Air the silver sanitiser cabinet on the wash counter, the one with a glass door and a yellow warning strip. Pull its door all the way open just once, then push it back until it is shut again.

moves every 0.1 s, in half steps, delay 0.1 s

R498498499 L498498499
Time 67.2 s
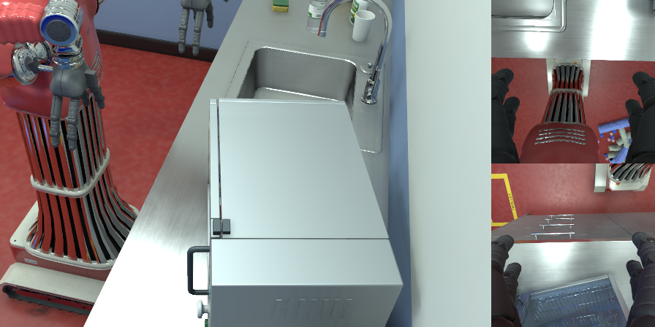C542 R423687481500600500520500598126t518426647i518574647m482574647r482426647e341638479 L479681572500600500481500402126t518574647i518426647m482426647r482574647e454638648

R505500493501500498500t500504500i500496500m500496500r500504500
R511502483500500496500t500507500i500493500m500493500r500507500
R521504468498500493500t500510500i500490500m500490500r500510500
R533508453497498490500t500510500i500490500m500490500r500510500 L499496502
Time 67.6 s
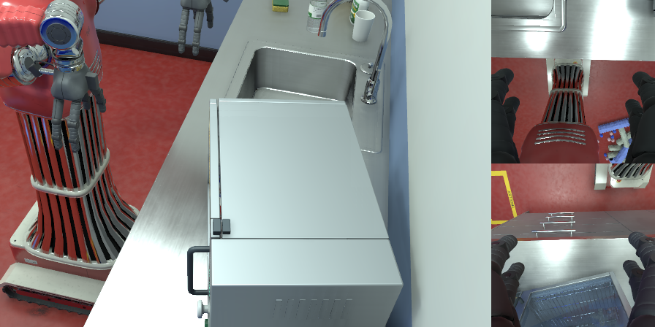C542 R425688479502600500520500598120t518432647i518568647m482568647r482432647e342639478 L479681572500600500481500402126t518574647i518426647m482426647r482574647e454638648

R542510441496498488500t500509500i500490500m500490500r500510500
R548512433498498484500t500507500i500489500m500489500r500511500
R549514429498498484500t500505500i500489500m500489500r500511500 L498498499
R549514429496500483500t500505500i500489500m500489500r500511500
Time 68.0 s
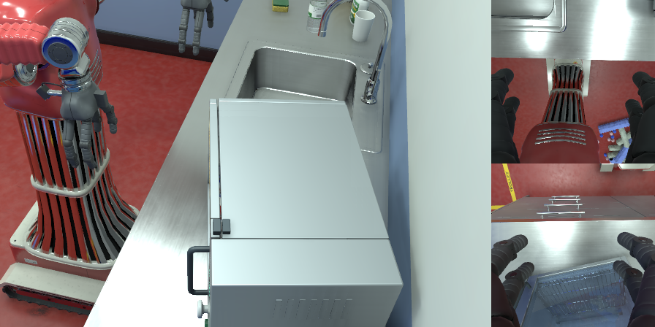C542 R435690465512599499518499598096t518443647i518555647m482555647r482445647e346643474 L479681572500600500481500402126t518574647i518426647m482426647r482574647e454638648

R549512429496500483500t500506500i500489500m500489500r500511500
R549512431496498483500t500507500i500489500m500489500r500511500
R549512429496498483500t500508500i500489500m500489500r500511500
R549514429498498484500t500509500i500489500m500489500r500511500
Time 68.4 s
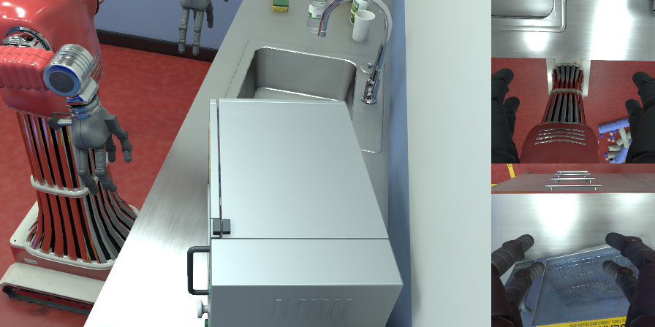C542 R447694449524597496517499599076t518450647i518542647m482542647r482458647e352647469 L479681572500600500481500402126t518574647i518426647m482426647r482574647e454638648

R551512430496498483500t500509500i500488500m500488500r500512500
R552514428496500483500t500509500i500495500m500495500r500505500
R550512427496500483500t500509500i500495500m500495500r500505500
R549512429496498483500t500509500i500497500m500497500r500503500
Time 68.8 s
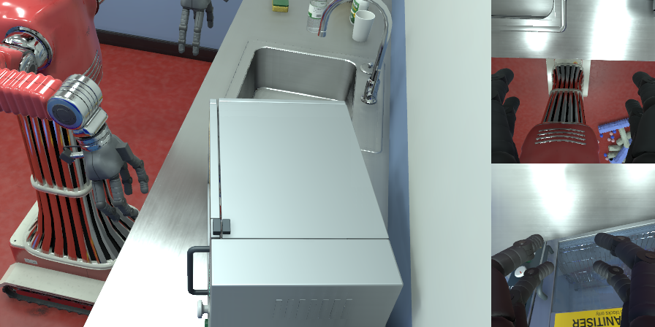C542 R458697433534594495516499599055t518461647i518532647m482532647r482468647e361652466 L479681572500600500481500402126t518574647i518426647m482426647r482574647e454638648

R549512431496498483500t500505500
R543510440498500484500t500506500
R538508448497500486500t500504499i500494499m500494499r500506499
R531506459498500489500t500507498i500489497m500489497r500511497
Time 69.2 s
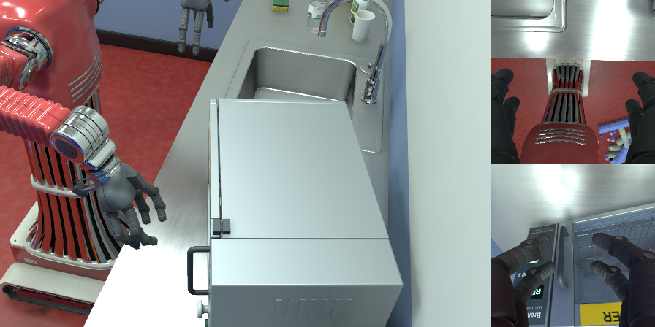C542 R469700419545589494515500599044t518469647i518529647m482529647r482471647e371656464 L479681572500600500481500402126t518574647i518426647m482426647r482574647e454638648

R522504470498500493500t500501500i500500499m500500499r500500499
R515502478498500495500i500504500m500504500r500496500
R507498488
R501496496499500497500i500503501m500503501r500497501
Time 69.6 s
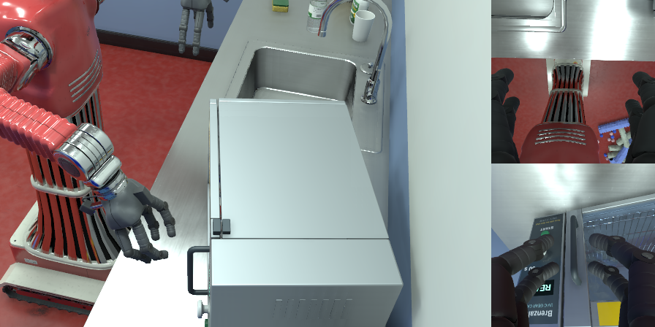C542 R474702412549587493515500599039t518471647i518527646m482527646r482473646e378658464 L479681572500600500481500402126t518574647i518426647m482426647r482574647e454638648

hold
hold
hold
hold
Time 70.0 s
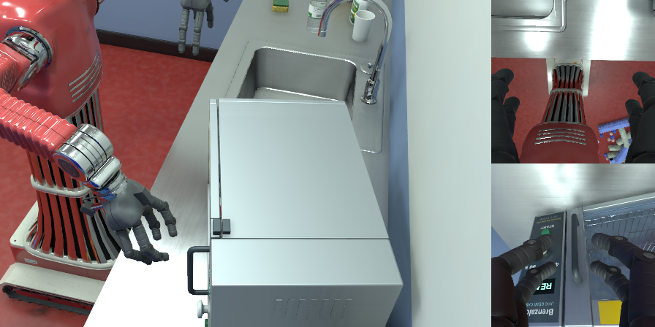C542 R474702412550586493514500599041t518471647i518529647m482529647r482471647e378658464 L479681572500600500481500402126t518574647i518426647m482426647r482574647e454638648

hold
R497494501
hold
hold
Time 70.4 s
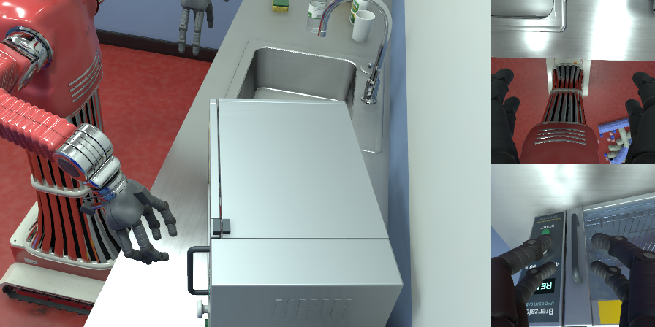C542 R474701412550586493515500599041t518471647i518529647m482529647r482471647e378658464 L479681572500600500481500402126t518574647i518426647m482426647r482574647e454638648

R500498500t500501500
R511512500t500504500i500496500m500496500r500504500
R526526499t500506500i500495500m500495500r500505500
R544536498t500506500i500495500m500495500r500505500
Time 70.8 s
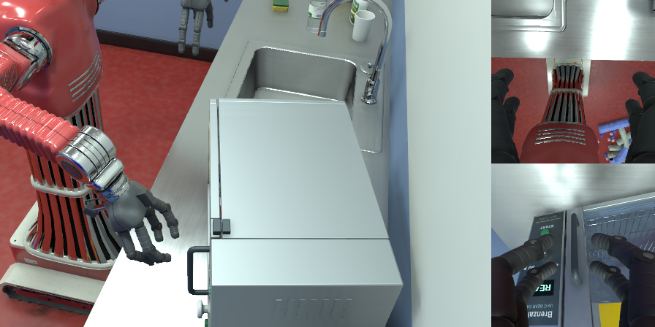C542 R476704412550587493515500599037t518473647i518527647m482527647r482473647e379659464 L479681572500600500481500402126t518574647i518426647m482426647r482574647e454638648

R555538496t500506500i500495500m500495500r500505500
R547528495t500506500i500495500m500495500r500505500
R534514496500500500500t500506500i500495500m500495500r500505500
R513502499t500506500i500495500m500495500r500505500
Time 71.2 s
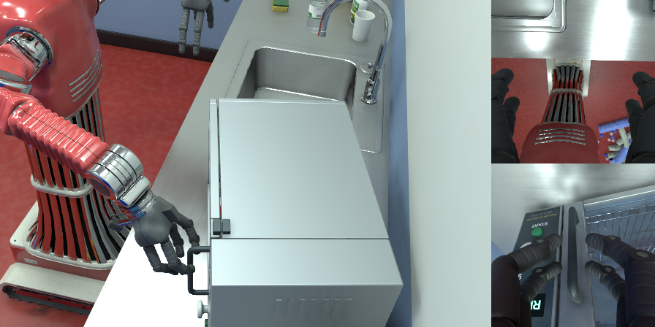C542 R487711411549587493514500599024t518481647i518521647m482521647r482479647e391662466 L479681572500600500481500402126t518574647i518426647m482426647r482574647e454638648

Rt500506500i500495500m500495500r500505500
Rt500506500i500495500m500495500r500505500
Rt500506500i500495500m500495500r500505500
Rt500505500i500495500m500495500r500505500
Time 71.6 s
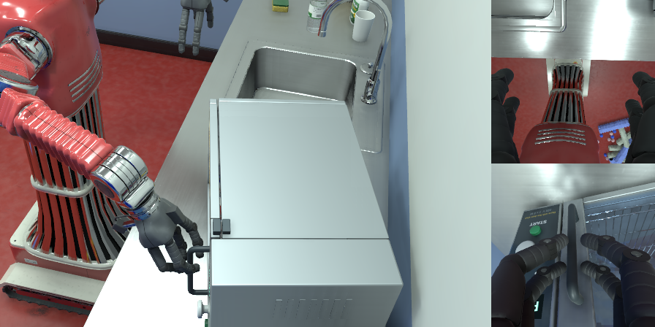C542 R488711411549587493514500599009t518489647i518515647m482515647r482485647e394663466 L479681572500600500481500402126t518574647i518426647m482426647r482574647e454638648

Rt500505500i500495500m500495500r500505500
Rt500505500i500495500m500495500r500505500
Ri500495500m500495500r500505500
R487496501i500495500m500495500r500505500
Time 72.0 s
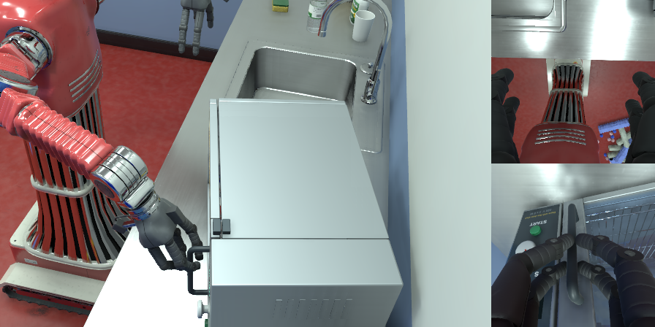C542 R488711411549587493514500599000t518495647i518510647m482510647r482490647e394663466 L479681572500600500481500402126t518574647i518426647m482426647r482574647e454638648

R473496502500504500500m500497500r500503500
R458496503500506500500t500509496i500489495m500490495r500510495
R445496504500506500500t500511494i500486492m500485492r500516491
R431496507500508500500t500505498i500495497m500491496r500509496e415498482
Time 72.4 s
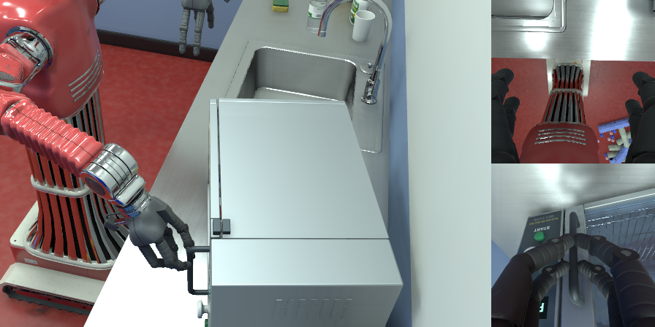C542 R482711412549587491517500599000t518496647i518508647m482509647r482493647e388661465 L479681572500600500481500402126t518574647i518426647m482426647r482574647e454638648

R425498511500510500500t500503498i500495498e407508481
R430498515502510501500i500495498e412518483
R435498518502510501500t500502498i500495498r500503499e422524486
R440496517500508500500e431526490
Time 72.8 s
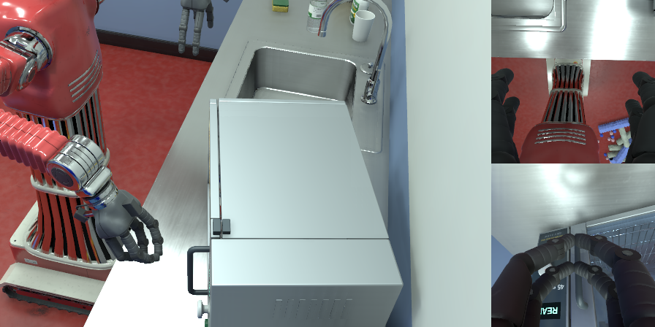C542 R467711414549586488524500597000t518496646i518508647m482507646r482494646e368663461 L479681572500600500481500402126t518574647i518426647m482426647r482574647e454638648

R443498519499508502500e439522496
R449496521499508502500e445502504
R449496521500506500500t500503499e449476514
R440494526502508501500e444454528
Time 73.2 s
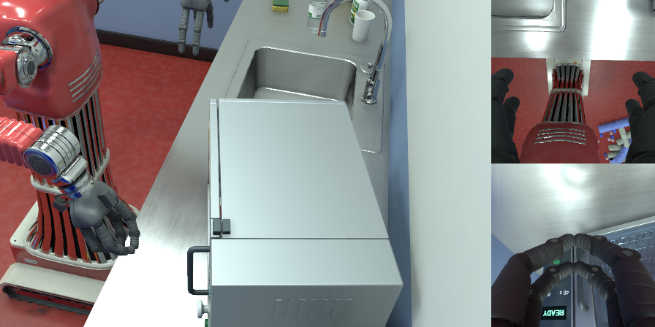C542 R455711418548586485530500595000t518495646i518508646m482507646r482494646e353667460 L479681572500600500481500402126t518574647i518426647m482426647r482574647e454638648

R431496533502510501500e435454535
R434498532499510502500i500496498e440464532
R446498528499510502500
R462498521502506501500
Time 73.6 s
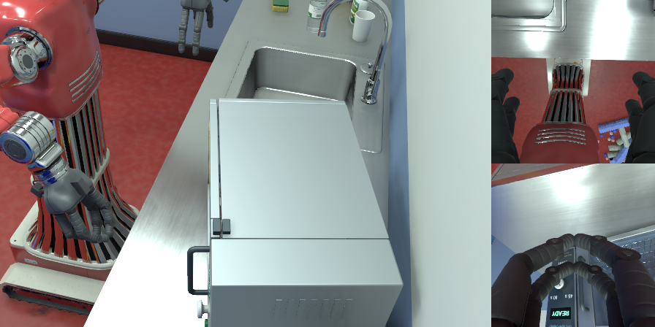C542 R441711425547586481537500593000t518495646i518508646m482507646r482494646e339658467 L479681572500600500481500402126t518574647i518426647m482426647r482574647e454638648

R474500516502504501500
R486500508
hold
hold
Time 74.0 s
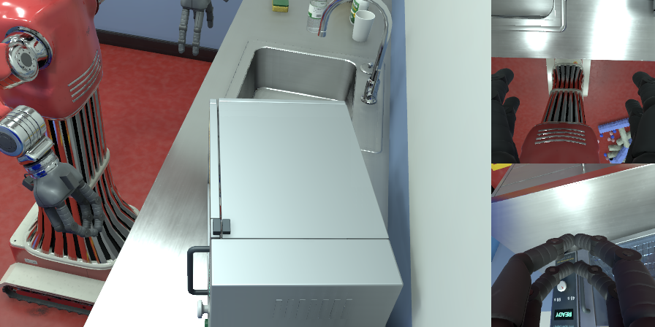C542 R437711427546586480540500592000t518495646i518508646m482507646r482494646e334654471 L479681572500600500481500402126t518574647i518426647m482426647r482574647e454638648

hold
R508498501495498502500
R521500502488496504500m500497498
R534504501478496506500t500502498
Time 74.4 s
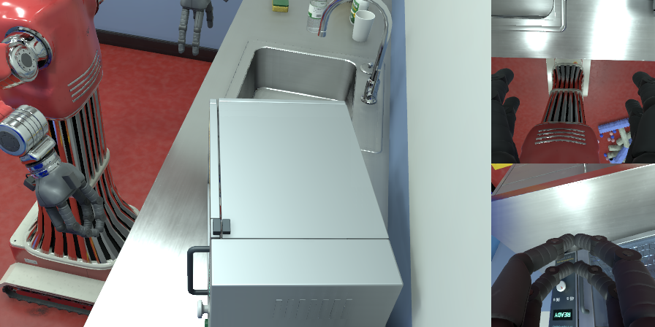C542 R438712427545587478539503592000t518495646i518508646m482507646r482494646e335654470 L479681572500600500481500402126t518574647i518426647m482426647r482574647e454638648

R544508502471494508500
R549510502467492508500t500502499
R551510501464490510500
R549508500466490510500
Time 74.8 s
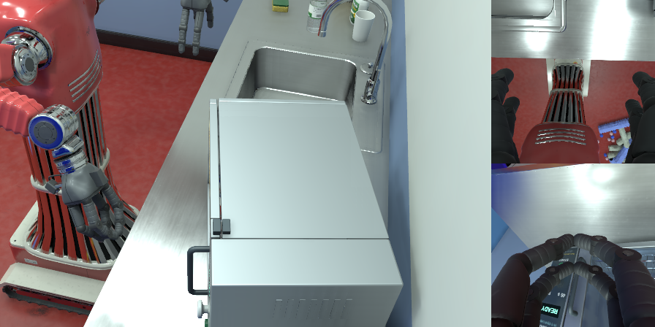C542 R448714427541583462533526591000t518495646i518508646m482507646r482494646e344649470 L479681572500600500481500402126t518574647i518426647m482426647r482574647e454638648

R549508500466492510500i500497499
R548506499464492510500m500496499
R546506499464490510500
R542506497464490510500
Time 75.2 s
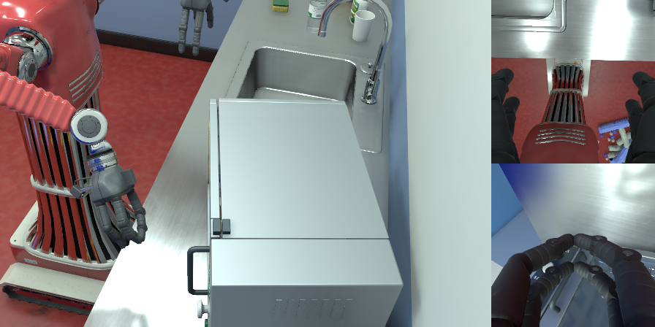C542 R459716426538573443524552582000t518495646i518508646m482507646r482494646e359643472 L479681572500600500481500402126t518574647i518426647m482426647r482574647e454638648

R541506495465490508500
R541506495465490508500
R539504494464492510500e558512499
R537504493466492510500e550522492
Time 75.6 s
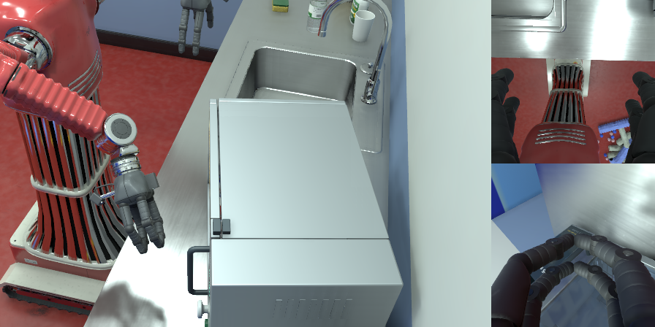C542 R469718425537558428513573567000t518495646i518508646m482507646r482494646e374641473 L479681572500600500481500402126t518574647i518426647m482426647r482574647e454638648

R534504490466492510500
R532504489464490510500e553520501
R533502492464490510500e545530494
R532502489464492510500e545530496
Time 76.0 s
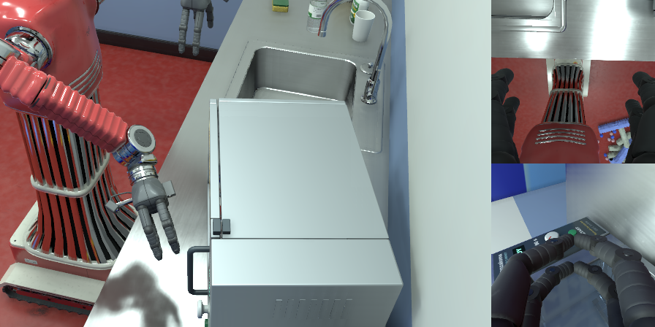C542 R477718422539541417503589545000t518495646i518508646m482507646r482494646e386645473 L479681572500600500481500402126t518574647i518426647m482426647r482574647e454638648

R527502487467492508500e547520506
R523500492471492508500e540514507
R518498492476492506500e527520498
R511500494483494504500e512522492
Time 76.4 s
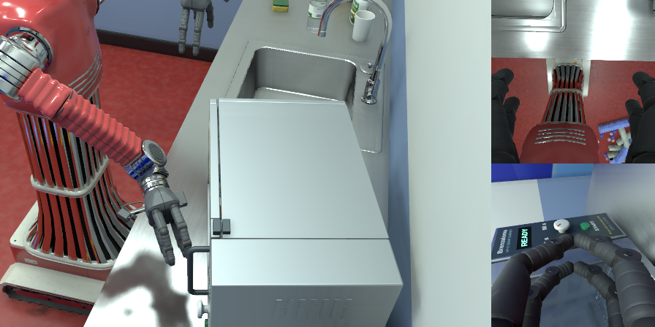C542 R483719420541523412495597523000t518495646i518508646m482507646r482494646e396650474 L479681572500600500481500402126t518574647i518426647m482426647r482574647e454638648

R505500493490498505500e504520491
hold
R499496502498500499500
R497496501
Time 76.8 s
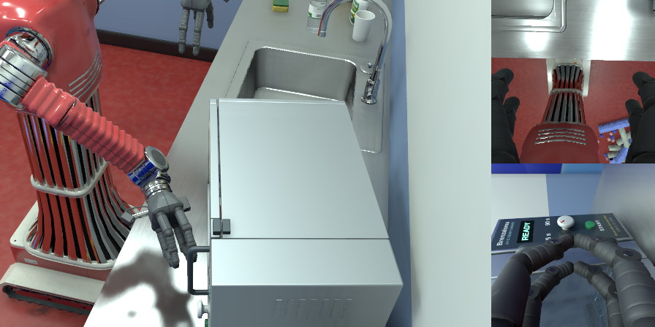C542 R485719419542518411492598516000t518495646i518508646m482507646r482494646e398654472 L479681572500600500481500402126t518574647i518426647m482426647r482574647e454638648

hold
hold
hold
R502496490
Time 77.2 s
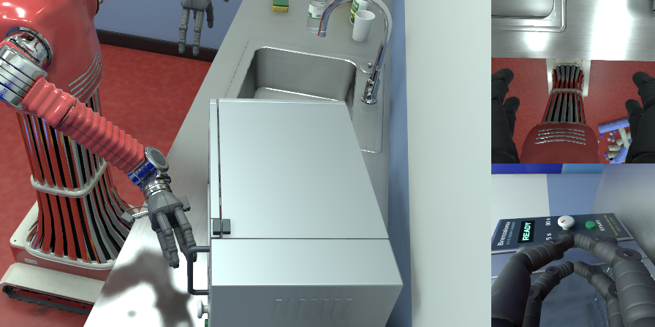C542 R485719419542518411492598516000t518495646i518508646m482507646r482494646e398654472 L479681572500600500481500402126t518574647i518426647m482426647r482574647e454638648

R508496480
R510498474
R512498475
R513496473
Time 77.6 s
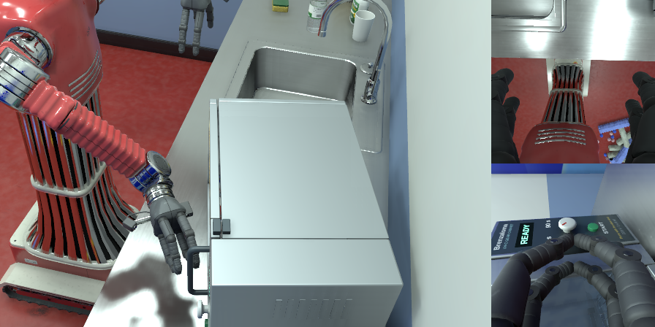C542 R487719414542518411492598516000t518495646i518508646m482507646r482494646e398655472 L479681572500600500481500402126t518574647i518426647m482426647r482574647e454638648

R510496474
R508498480
R503498486
R496496494
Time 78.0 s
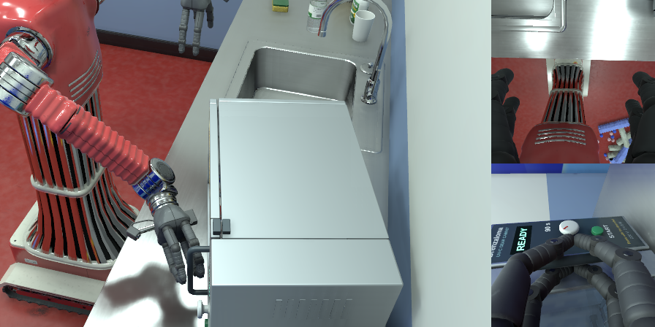C542 R489719409542518411492598516000t518495646i518508646m482507646r482494646e400657471 L479681572500600500481500402126t518574647i518426647m482426647r482574647e454638648

R487496499498502499500
R483496500498504499500
R483498500500506500500
R477498499500506500500
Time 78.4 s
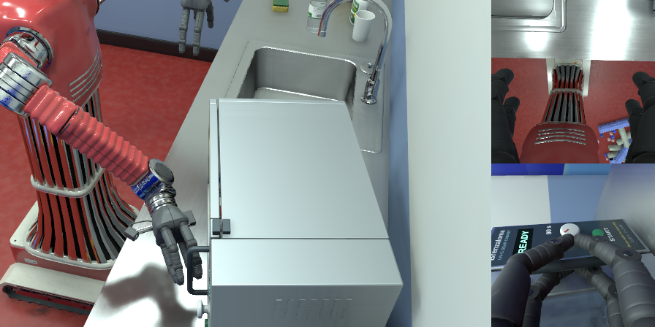C542 R488719409541517410493599515000t518495646i518508646m482507646r482494646e399658471 L479681572500600500481500402126t518574647i518426647m482426647r482574647e454638648

R468498500500506500500
R459496501501510498500e489490500
R458496503501512498500
R453498505500514500500
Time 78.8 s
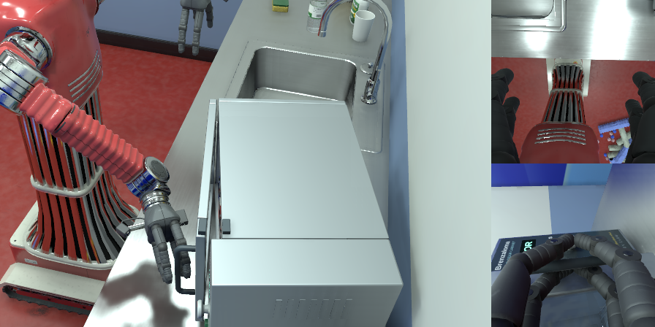C542 R482719409536517408494599516000t518495646i518508646m482507646r482494646e398656471 L479681572500600500481500402126t518574647i518426647m482426647r482574647e454638648

R440500511500518500500
R428496515500522500500
R422496519500524500500e479488498
R423496521500524500500e481488499
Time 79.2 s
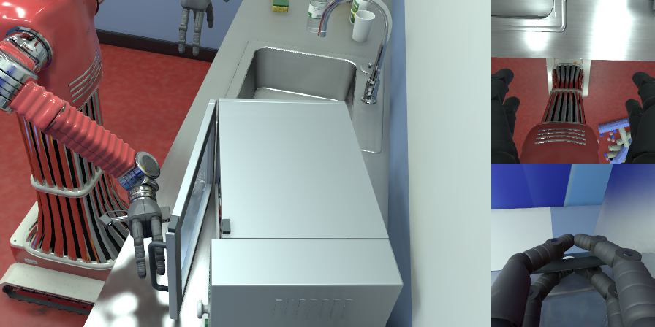C542 R468719411522517404496598517000t518495646i518508646m482507646r482494646e393655470 L479681572500600500481500402126t518574647i518426647m482426647r482574647e454638648

R431496522500522500500i500496498e485490500
R443498520500520500500
R453498520500516500500t500503499
R466496515500512500500t500512494i500483492m500483491r500517491
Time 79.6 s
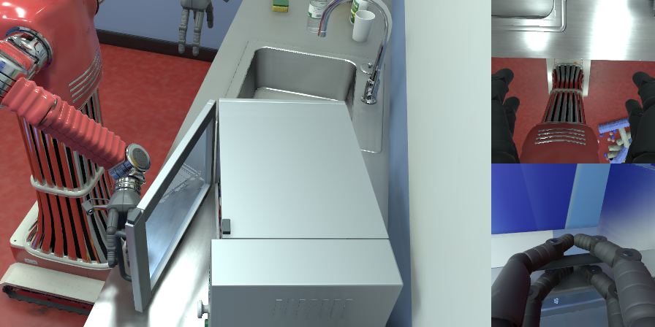C542 R453719416508518402498598517000t518495646i518508646m482507646r482494646e389652470 L479681572500600500481500402126t518574647i518426647m482426647r482574647e454638648

R477496508500508500500t500522487i500470481m500470481r500530481
R488498504t500526483i500464475m500465475r500535475
hold
hold
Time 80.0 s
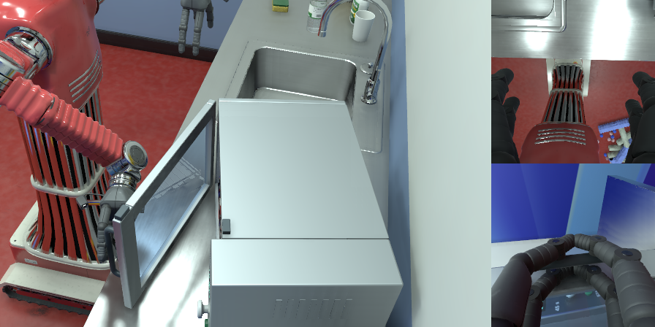C542 R449719418503518402499598518000t518497645i518507645m482505645r482496645e388652469 L479681572500600500481500402126t518574647i518426647m482426647r482574647e454638648

Rt500525484i500464476
R499498504i500465476m500466476r500533476
R498498516t500513491i500477486m500478486r500521486
R497496531t500489499i500503498m500505498r500495498
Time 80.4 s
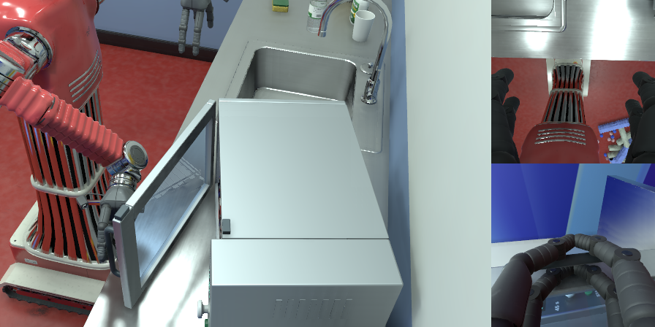C542 R449719419503518402499598518000t518497645i518507645m482505645r482496645e388652470 L479681572500600500481500402126t518574647i518426647m482426647r482574647e454638648

R495494539t500476501i500523501m500524501r500475501
R495492539502498501500t500477502i500527502m500527502r500473502
R491484533508494507500t500480502i500522503
R488474525516488515500m500511501e458466509
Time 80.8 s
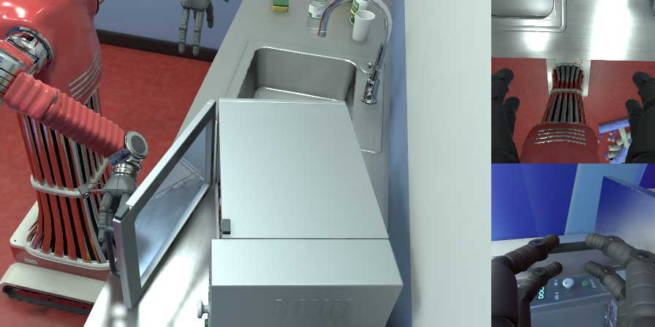C542 R449718426504519402498598519035t518475646i518526646m482526646r482474646e388651470 L479681572500600500481500402126t518574647i518426647m482426647r482574647e454638648

R489462523521484517500e439458513
R491450524522482520500
R493444523524482520500
R497440525524482520500
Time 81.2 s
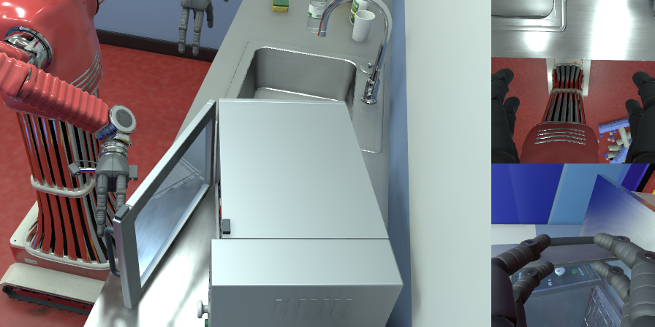C542 R447710432512535407481593533047t518468647i518531647m482532647r482468646e376642473 L479681572500600500481500402126t518574647i518426647m482426647r482574647e454638648

R501436524524482520500
R506434524524482522500e445496502
R511434521524482522500e460504497
R512436518524482522500
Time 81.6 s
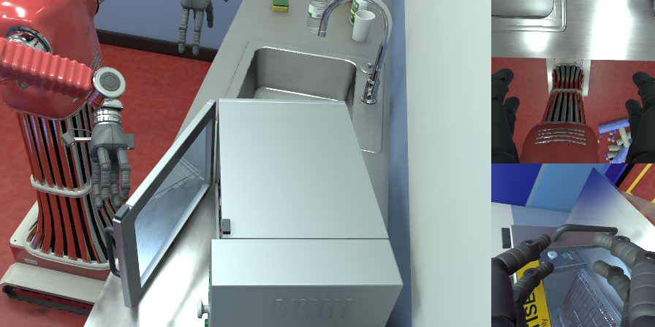C542 R448697438518554418462581545047t518468647i518531647m482532647r482468646e362637476 L479681572500600500481500402126t518574647i518426647m482426647r482574647e454638648

R516438519522482521500
R519438523522482520500
R522444520524482520500
R528450517524480520500
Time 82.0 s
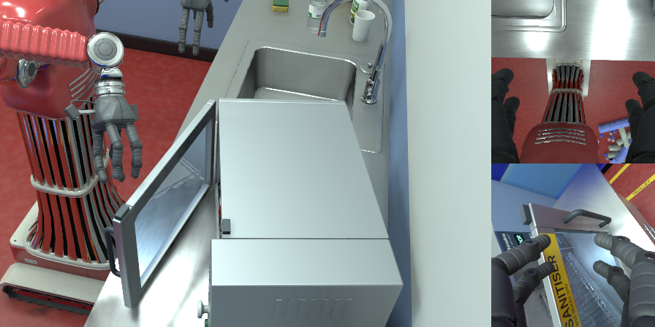C542 R452684442518570431443564551047t518468647i518531647m482532647r482468646e359635478 L479681572500600500481500402126t518574647i518426647m482426647r482574647e454638648

R529458518524480522500
R529462518524482522500
R532468517522482520500e552500503
R535474516524480520500e558512495
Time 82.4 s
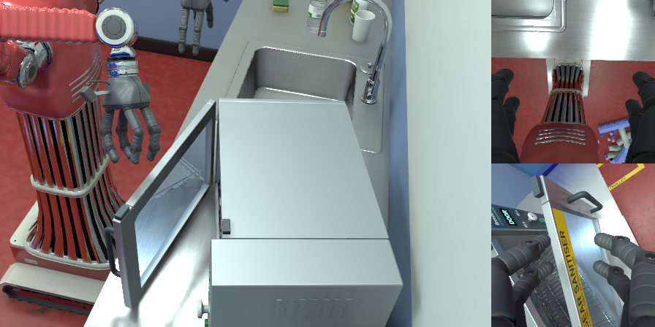C542 R459676447514584448427544552047t518468647i518531647m482532647r482468646e367632480 L479681572500600500481500402126t518574647i518426647m482426647r482574647e454638648

R532484512524482520500e561512498
R532490512522482520500e566506507
R531496514522482520500
R529502514522482520500
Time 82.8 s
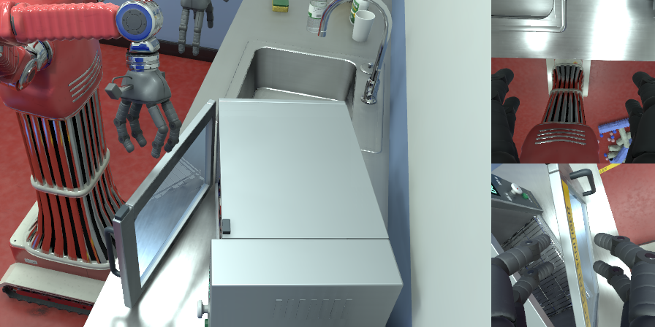C542 R466673450506594466415522547047t518468647i518531647m482532647r482468646e381634481 L479681572500600500481500402126t518574647i518426647m482426647r482574647e454638648

R526510510522482520500
R522512509519484516500
R516512508515488512500
R508512507508494507500
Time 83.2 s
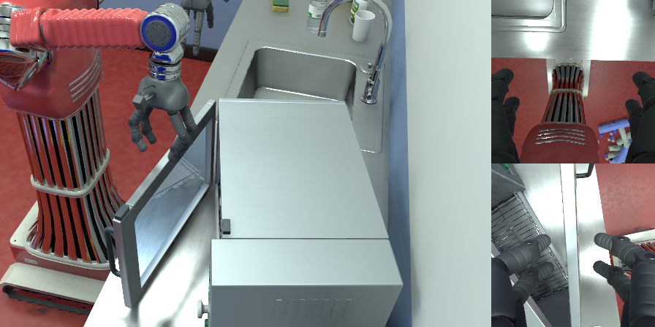C542 R472676453496598482407503538047t518468647i518531647m482532647r482468646e396637484 L479681572500600500481500402126t518574647i518426647m482426647r482574647e454638648

R502506505
hold
hold
R498522499t500502500i500498500m500498500r500501500
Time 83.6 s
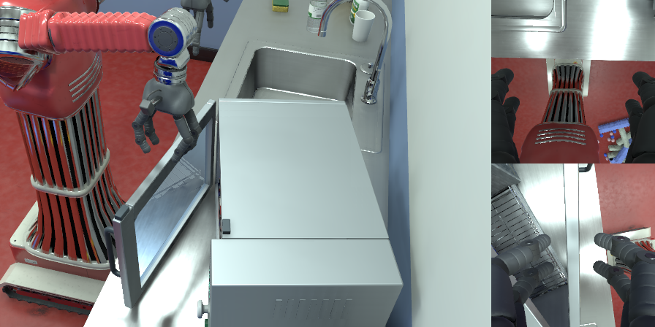C542 R473678454494599484407500536047t518468647i518531647m482532647r482468646e400639484 L479681572500600500481500402126t518574647i518426647m482426647r482574647e454638648

R498544499t500505500i500494500m500495500r500505500
R497546497500498500500t500505500
R498534499t500505500i500494500m500495500
R497518501t500505500i500494500m500495500r500505500
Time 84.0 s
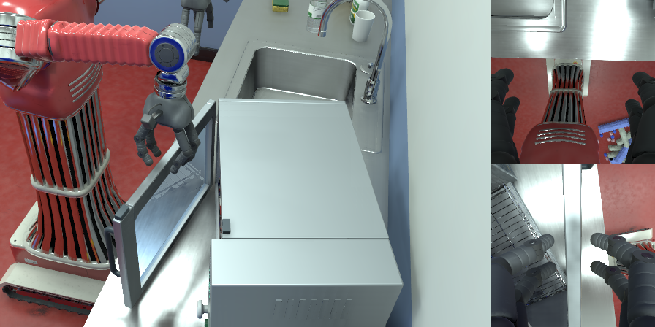C542 R473686453494598484406500535038t518473647i518527647m482528647r482472646e398640482 L479681572500600500481500402126t518574647i518426647m482426647r482574647e454638648

Rt500505500i500494500m500495500
Rt500505500i500494500m500495500r500504500
R497496503t500505500i500494500m500495500r500504500
R487496506498506499500t500505500i500494500m500495500r500504500
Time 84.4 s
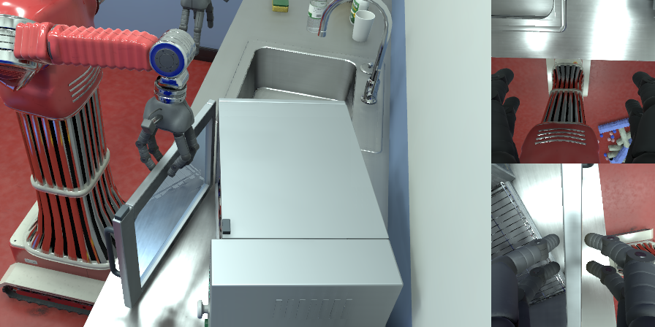C542 R473688454494598484406500535025t518479647i518520647m482522647r482476646e397641481 L479681572500600500481500402126t518574647i518426647m482426647r482574647e454638648

R476498508498512499500t500505500i500494500m500495500r500504500
R462498515500520500500t500501500i500494500m500495500r500504501
R451496522500526500500t500499500i500494500m500495500r500504501
R443496531500532500500i500500499m500495500r500505500e448494486
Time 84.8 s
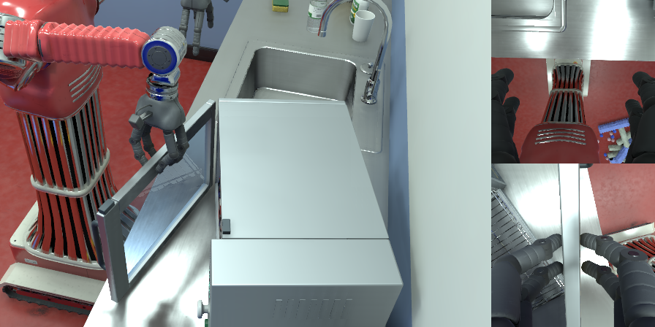C542 R467688456492598484411501546016t518482647i518514647m482517647r482480647e392639480 L479681572500600500481500402126t518574647i518426647m482426647r482574647e454638648

R435496539502536501500m500495500r500503500
R436496544504538501500m500494500r500501499
R437496551503538503500t500502499i500497499m500498499r500504499
R441498558504538506500t500507498i500490497m500491496r500511496
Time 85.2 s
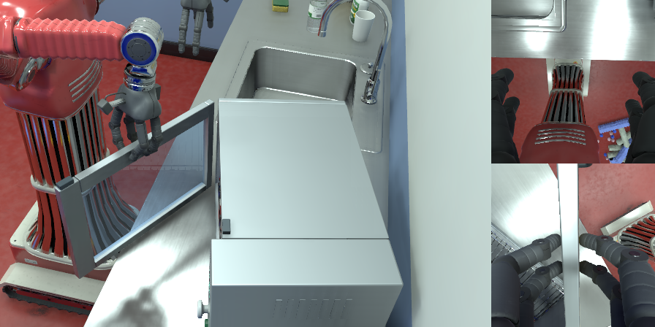C542 R453688465488599488427500568018t518481647i518514646m482513647r482481647e380638477 L479681572500600500481500402126t518574647i518426647m482426647r482574647e454638648

R444498562507538505500t500512495i500483493m500484492r500519492
R450498566509538506500t500514495i500479491m500480490r500523490
R453498572509538506500
R461496573507536505500t500511496
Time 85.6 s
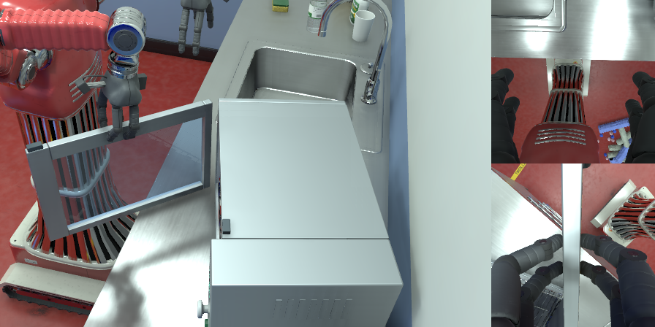C542 R442688479482598496450494586012t518484646i518513646m482511646r482483647e371635478 L479681572500600500481500402126t518574647i518426647m482426647r482574647e454638648

R466496575509536504500r500522491
R474498578510536502500m500482491
R479498580509536504500i500479490e487490510
R485498582510536502500e494502498
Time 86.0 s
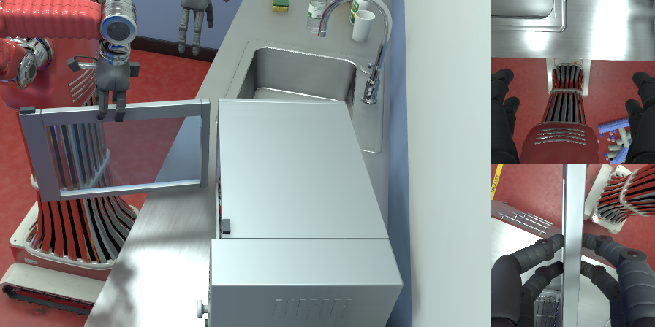C542 R435688496481598507476489597013t519485646i518514647m482511646r482482647e365631482 L479681572500600500481500402126t518574647i518426647m482426647r482574647e454638648

R491498583510534502500e498504495
R497500574509530499500e505508493
R502500565508526501500e507506494
R503500553508520501500e506500500
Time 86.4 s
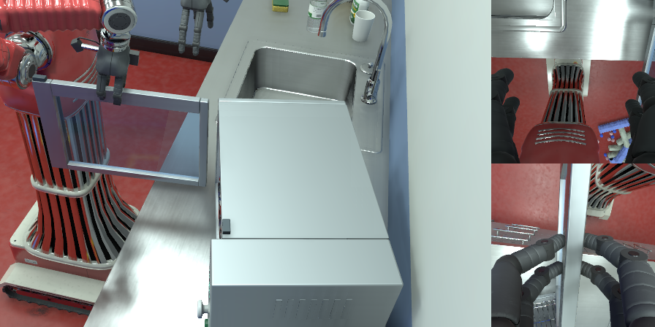C542 R434688513484597517503484599013t519486645i518515647m482510646r482481647e365631482 L479681572500600500481500402126t518574647i518426647m482426647r482574647e454638648

R504500540506514500500e508504497
R502498529505510498500e508510490
R501500520504506500500t500508497i500476489m500484492e507512488 L497496501
R500500511
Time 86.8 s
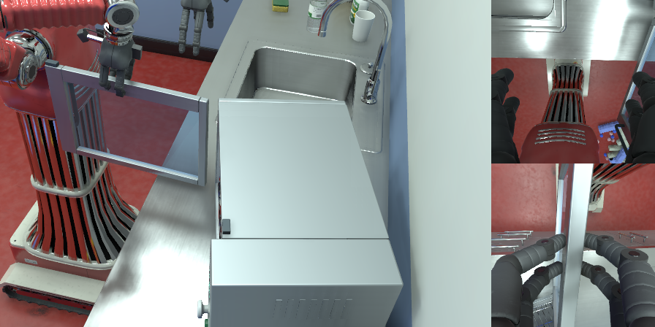C542 R436688521486597521516481597013t519486645i518515647m482510646r482481646e366631482 L479681572500600500481500402126t518574647i518426647m482426647r482574647e454638648

hold
R498500506
hold
R497500501503494499500t500506498i500482492m500488495r500518494
R496500488501488498500t500502500i500494498m500496499r500506499
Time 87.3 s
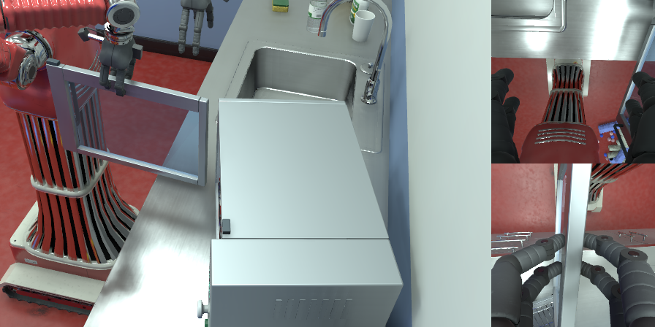C542 R436688522486597522517481597013t519486645i518514647m482510646r482481646e367632481 L479681572500600500481500402126t518574647i518426647m482426647r482574647e454638648

R495502468498482499500t500499500i500500499m500501500r500500501
R492502443496474500500i500500499r500499500
R493502424493470502500t500499500i500500499
R499498416487468499500t500499500m500500499r500499499
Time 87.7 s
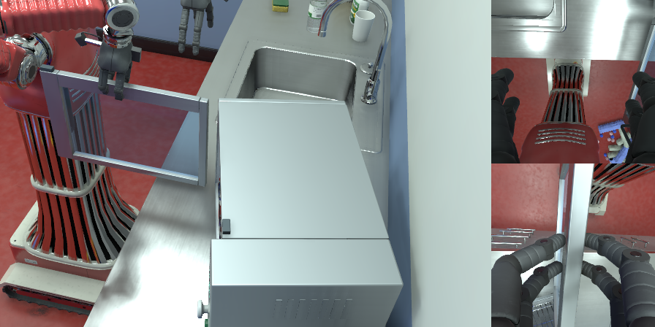C542 R435688516484597518506483598016t519485646i518517647m482512646r482479647e366634479 L479681572500600500481500402126t518574647i518426647m482426647r482574647e454638648

R503496415484466498500t500497500i500502501m500502500r500497500
R509494417482468497500t500492500i500508500m500509500r500494500e505516487
R515492418480468496500t499487500i500511500m500517500r500491500e509514488
R521492418480468496500t499487501i500513500m500518500r500489500
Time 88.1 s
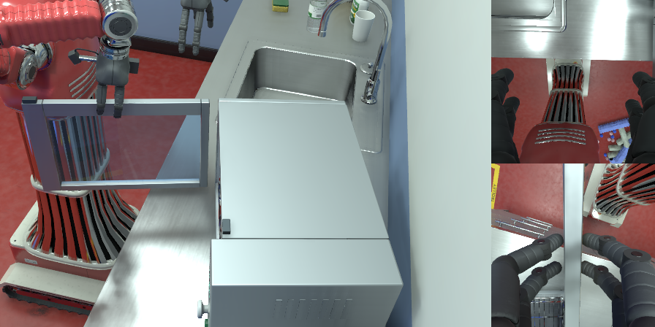C542 R436688494482598501479495598026t519479646i518520647m482517646r482476647e367639475 L479681572500600500481500402126t518574647i518426647m482426647r482574647e454638648

R526490422481468495500t500488501i500512500m500515500r500488500
R533488423480468492500t500489501i500512500m500512501r500488500
R537488427482468491500t500489500i500512500m500511500r500488500
R544488431482468491500t500489500i500512500m500511500r500488500
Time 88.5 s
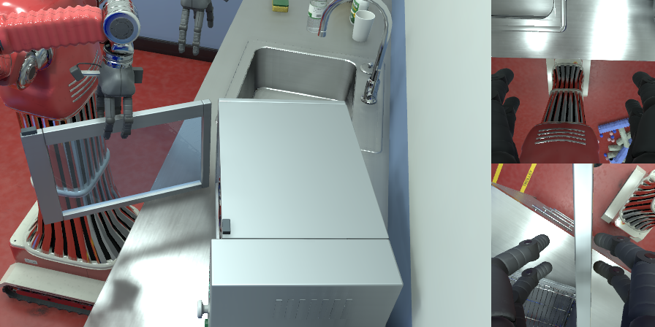C542 R442687479487598486459508591052t519465647i518533647m482534647r482464647e369640474 L479681572500600500481500402126t518574647i518426647m482426647r482574647e454638648

R551488436483468489500t500489500i500512500m500513500r500488500
R556486440484468487500t500489500i500512500m500512500r500488500
R555484447484468487500t500488500i500512500m500512500r500488500
R558484452484468487500t500488500i500512500m500511500r500488500
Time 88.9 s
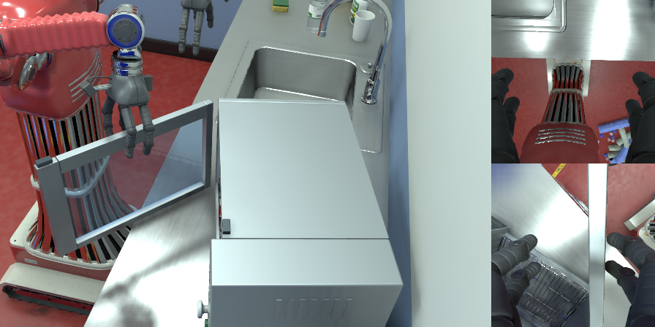C542 R453684464500596473440521577080t518451647i518547647m482548647r482450647e372641474 L479681572500600500481500402126t518574647i518426647m482426647r482574647e454638648

R560484457486468486500t500488500i500512500m500511500r500489500
R561486464488468487500t500490499i500512499m500511499r500489499e518514492
R558488471492470488500t500491500i500511499m500511499r500489499
R556492479495470490500t500488499i500511499m500511499r500490499
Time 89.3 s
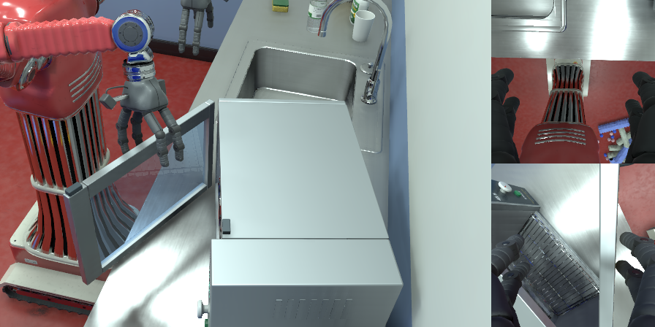C542 R467681454516592465426534557109t518436647i518562647m482562647r482436647e377642473 L479681572500600500481500402126t518574647i518426647m482426647r482574647e454638648

R553492484497470492500t500492500i500509500m500509500
R552494488496470494500
R551496490498472495500
R548496493499476497500
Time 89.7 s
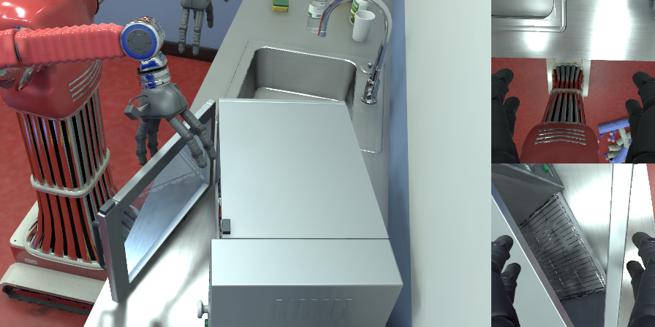C542 R480680450529590468416540538126t518426646i518574646m482574646r482426646e383644473 L479681572500600500481500402126t518574647i518426647m482426647r482574647e454638648

R547496495500476500500
R546498499501476498500
R541498499499478497500
R537496499498480499500
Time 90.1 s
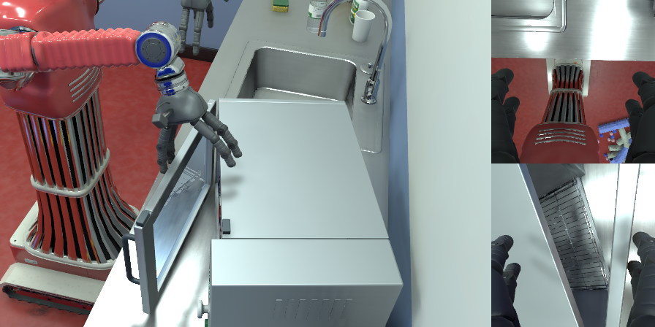C542 R492680449535590475411541520126t518426647i518574647m482574646r482426646e393645476 L479681572500600500481500402126t518574647i518426647m482426647r482574647e454638648

R535496503500482500500
R534496507501484498500
R530498505501484498500
R526496504500484500500
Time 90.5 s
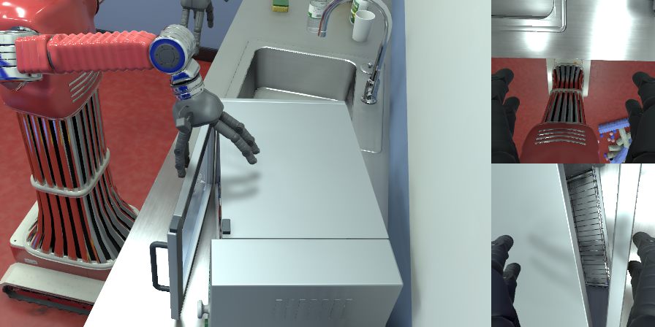C542 R500680450538590479409541509126t518426647i518574647m482574646r482426646e399646478 L479681572500600500481500402126t518574647i518426647m482426647r482574647e454638648

R524496505498486499500
R525498508500488500500
R521498506501488498500
R517498505501490498500
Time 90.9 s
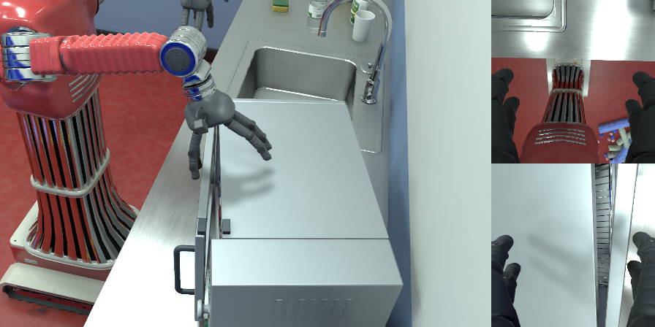C542 R506680451540590483409541499126t518426647i518574647m482574646r482426646e405648480 L479681572500600500481500402126t518574647i518426647m482426647r482574647e454638648

R513496505500492500500
R507494503
R499494502
R482484497
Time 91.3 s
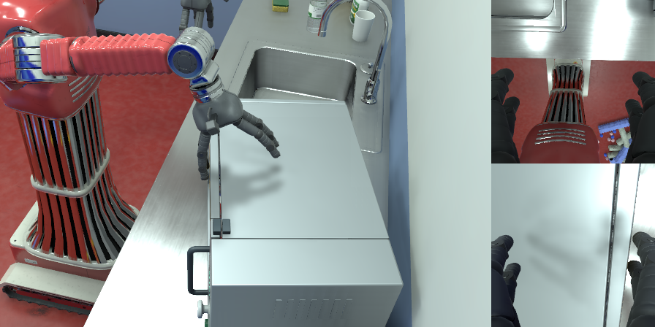C542 R510680452541590486409541493126t518426647i518574647m482575646r482426646e409649482 L479681572500600500481500402126t518574647i518426647m482426647r482574647e454638648

R464468492
R443448486e456488481
R431432479
R430430470
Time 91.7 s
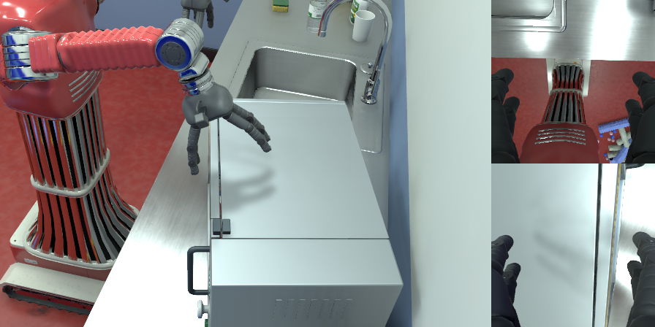C542 R501672449542590486409541493126t518426647i518574647m482574646r482426646e400646479 L479681572500600500481500402126t518574647i518426647m482426647r482574647e454638648

R435436468
R452450475
R468466483
R486482492
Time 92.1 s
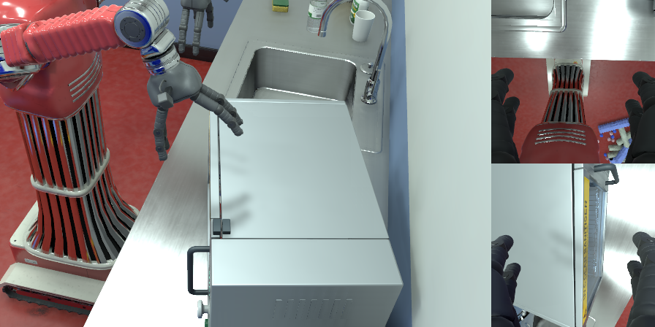C542 R489661444542590486409541493126t518426647i518574647m482574646r482426646e395643478 L479681572500600500481500402126t518574647i518426647m482426647r482574647e454638648

R494492498
hold
hold
hold
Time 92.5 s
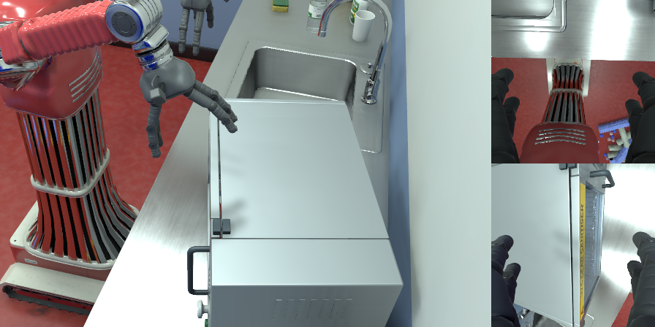C542 R487659443541590486409541493126t518426647i518574647m482574646r482426646e395643479 L479681572500600500481500402126t518574647i518426647m482426647r482574647e454638648

hold
hold
hold
hold
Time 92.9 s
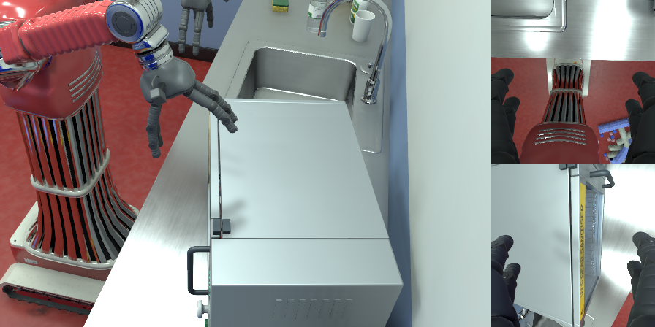C542 R487659443541590486409541493126t518426647i518574647m482574646r482426646e395643479 L479681572500600500481500402126t518574647i518426647m482426647r482574647e454638648

hold
hold
hold
hold
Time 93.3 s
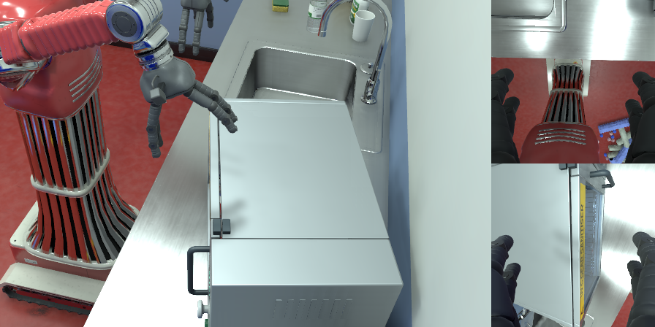C542 R487659443541590486409541493126t518426647i518574647m482574646r482426646e395643479 L479681572500600500481500402126t518574647i518426647m482426647r482574647e454638648

done
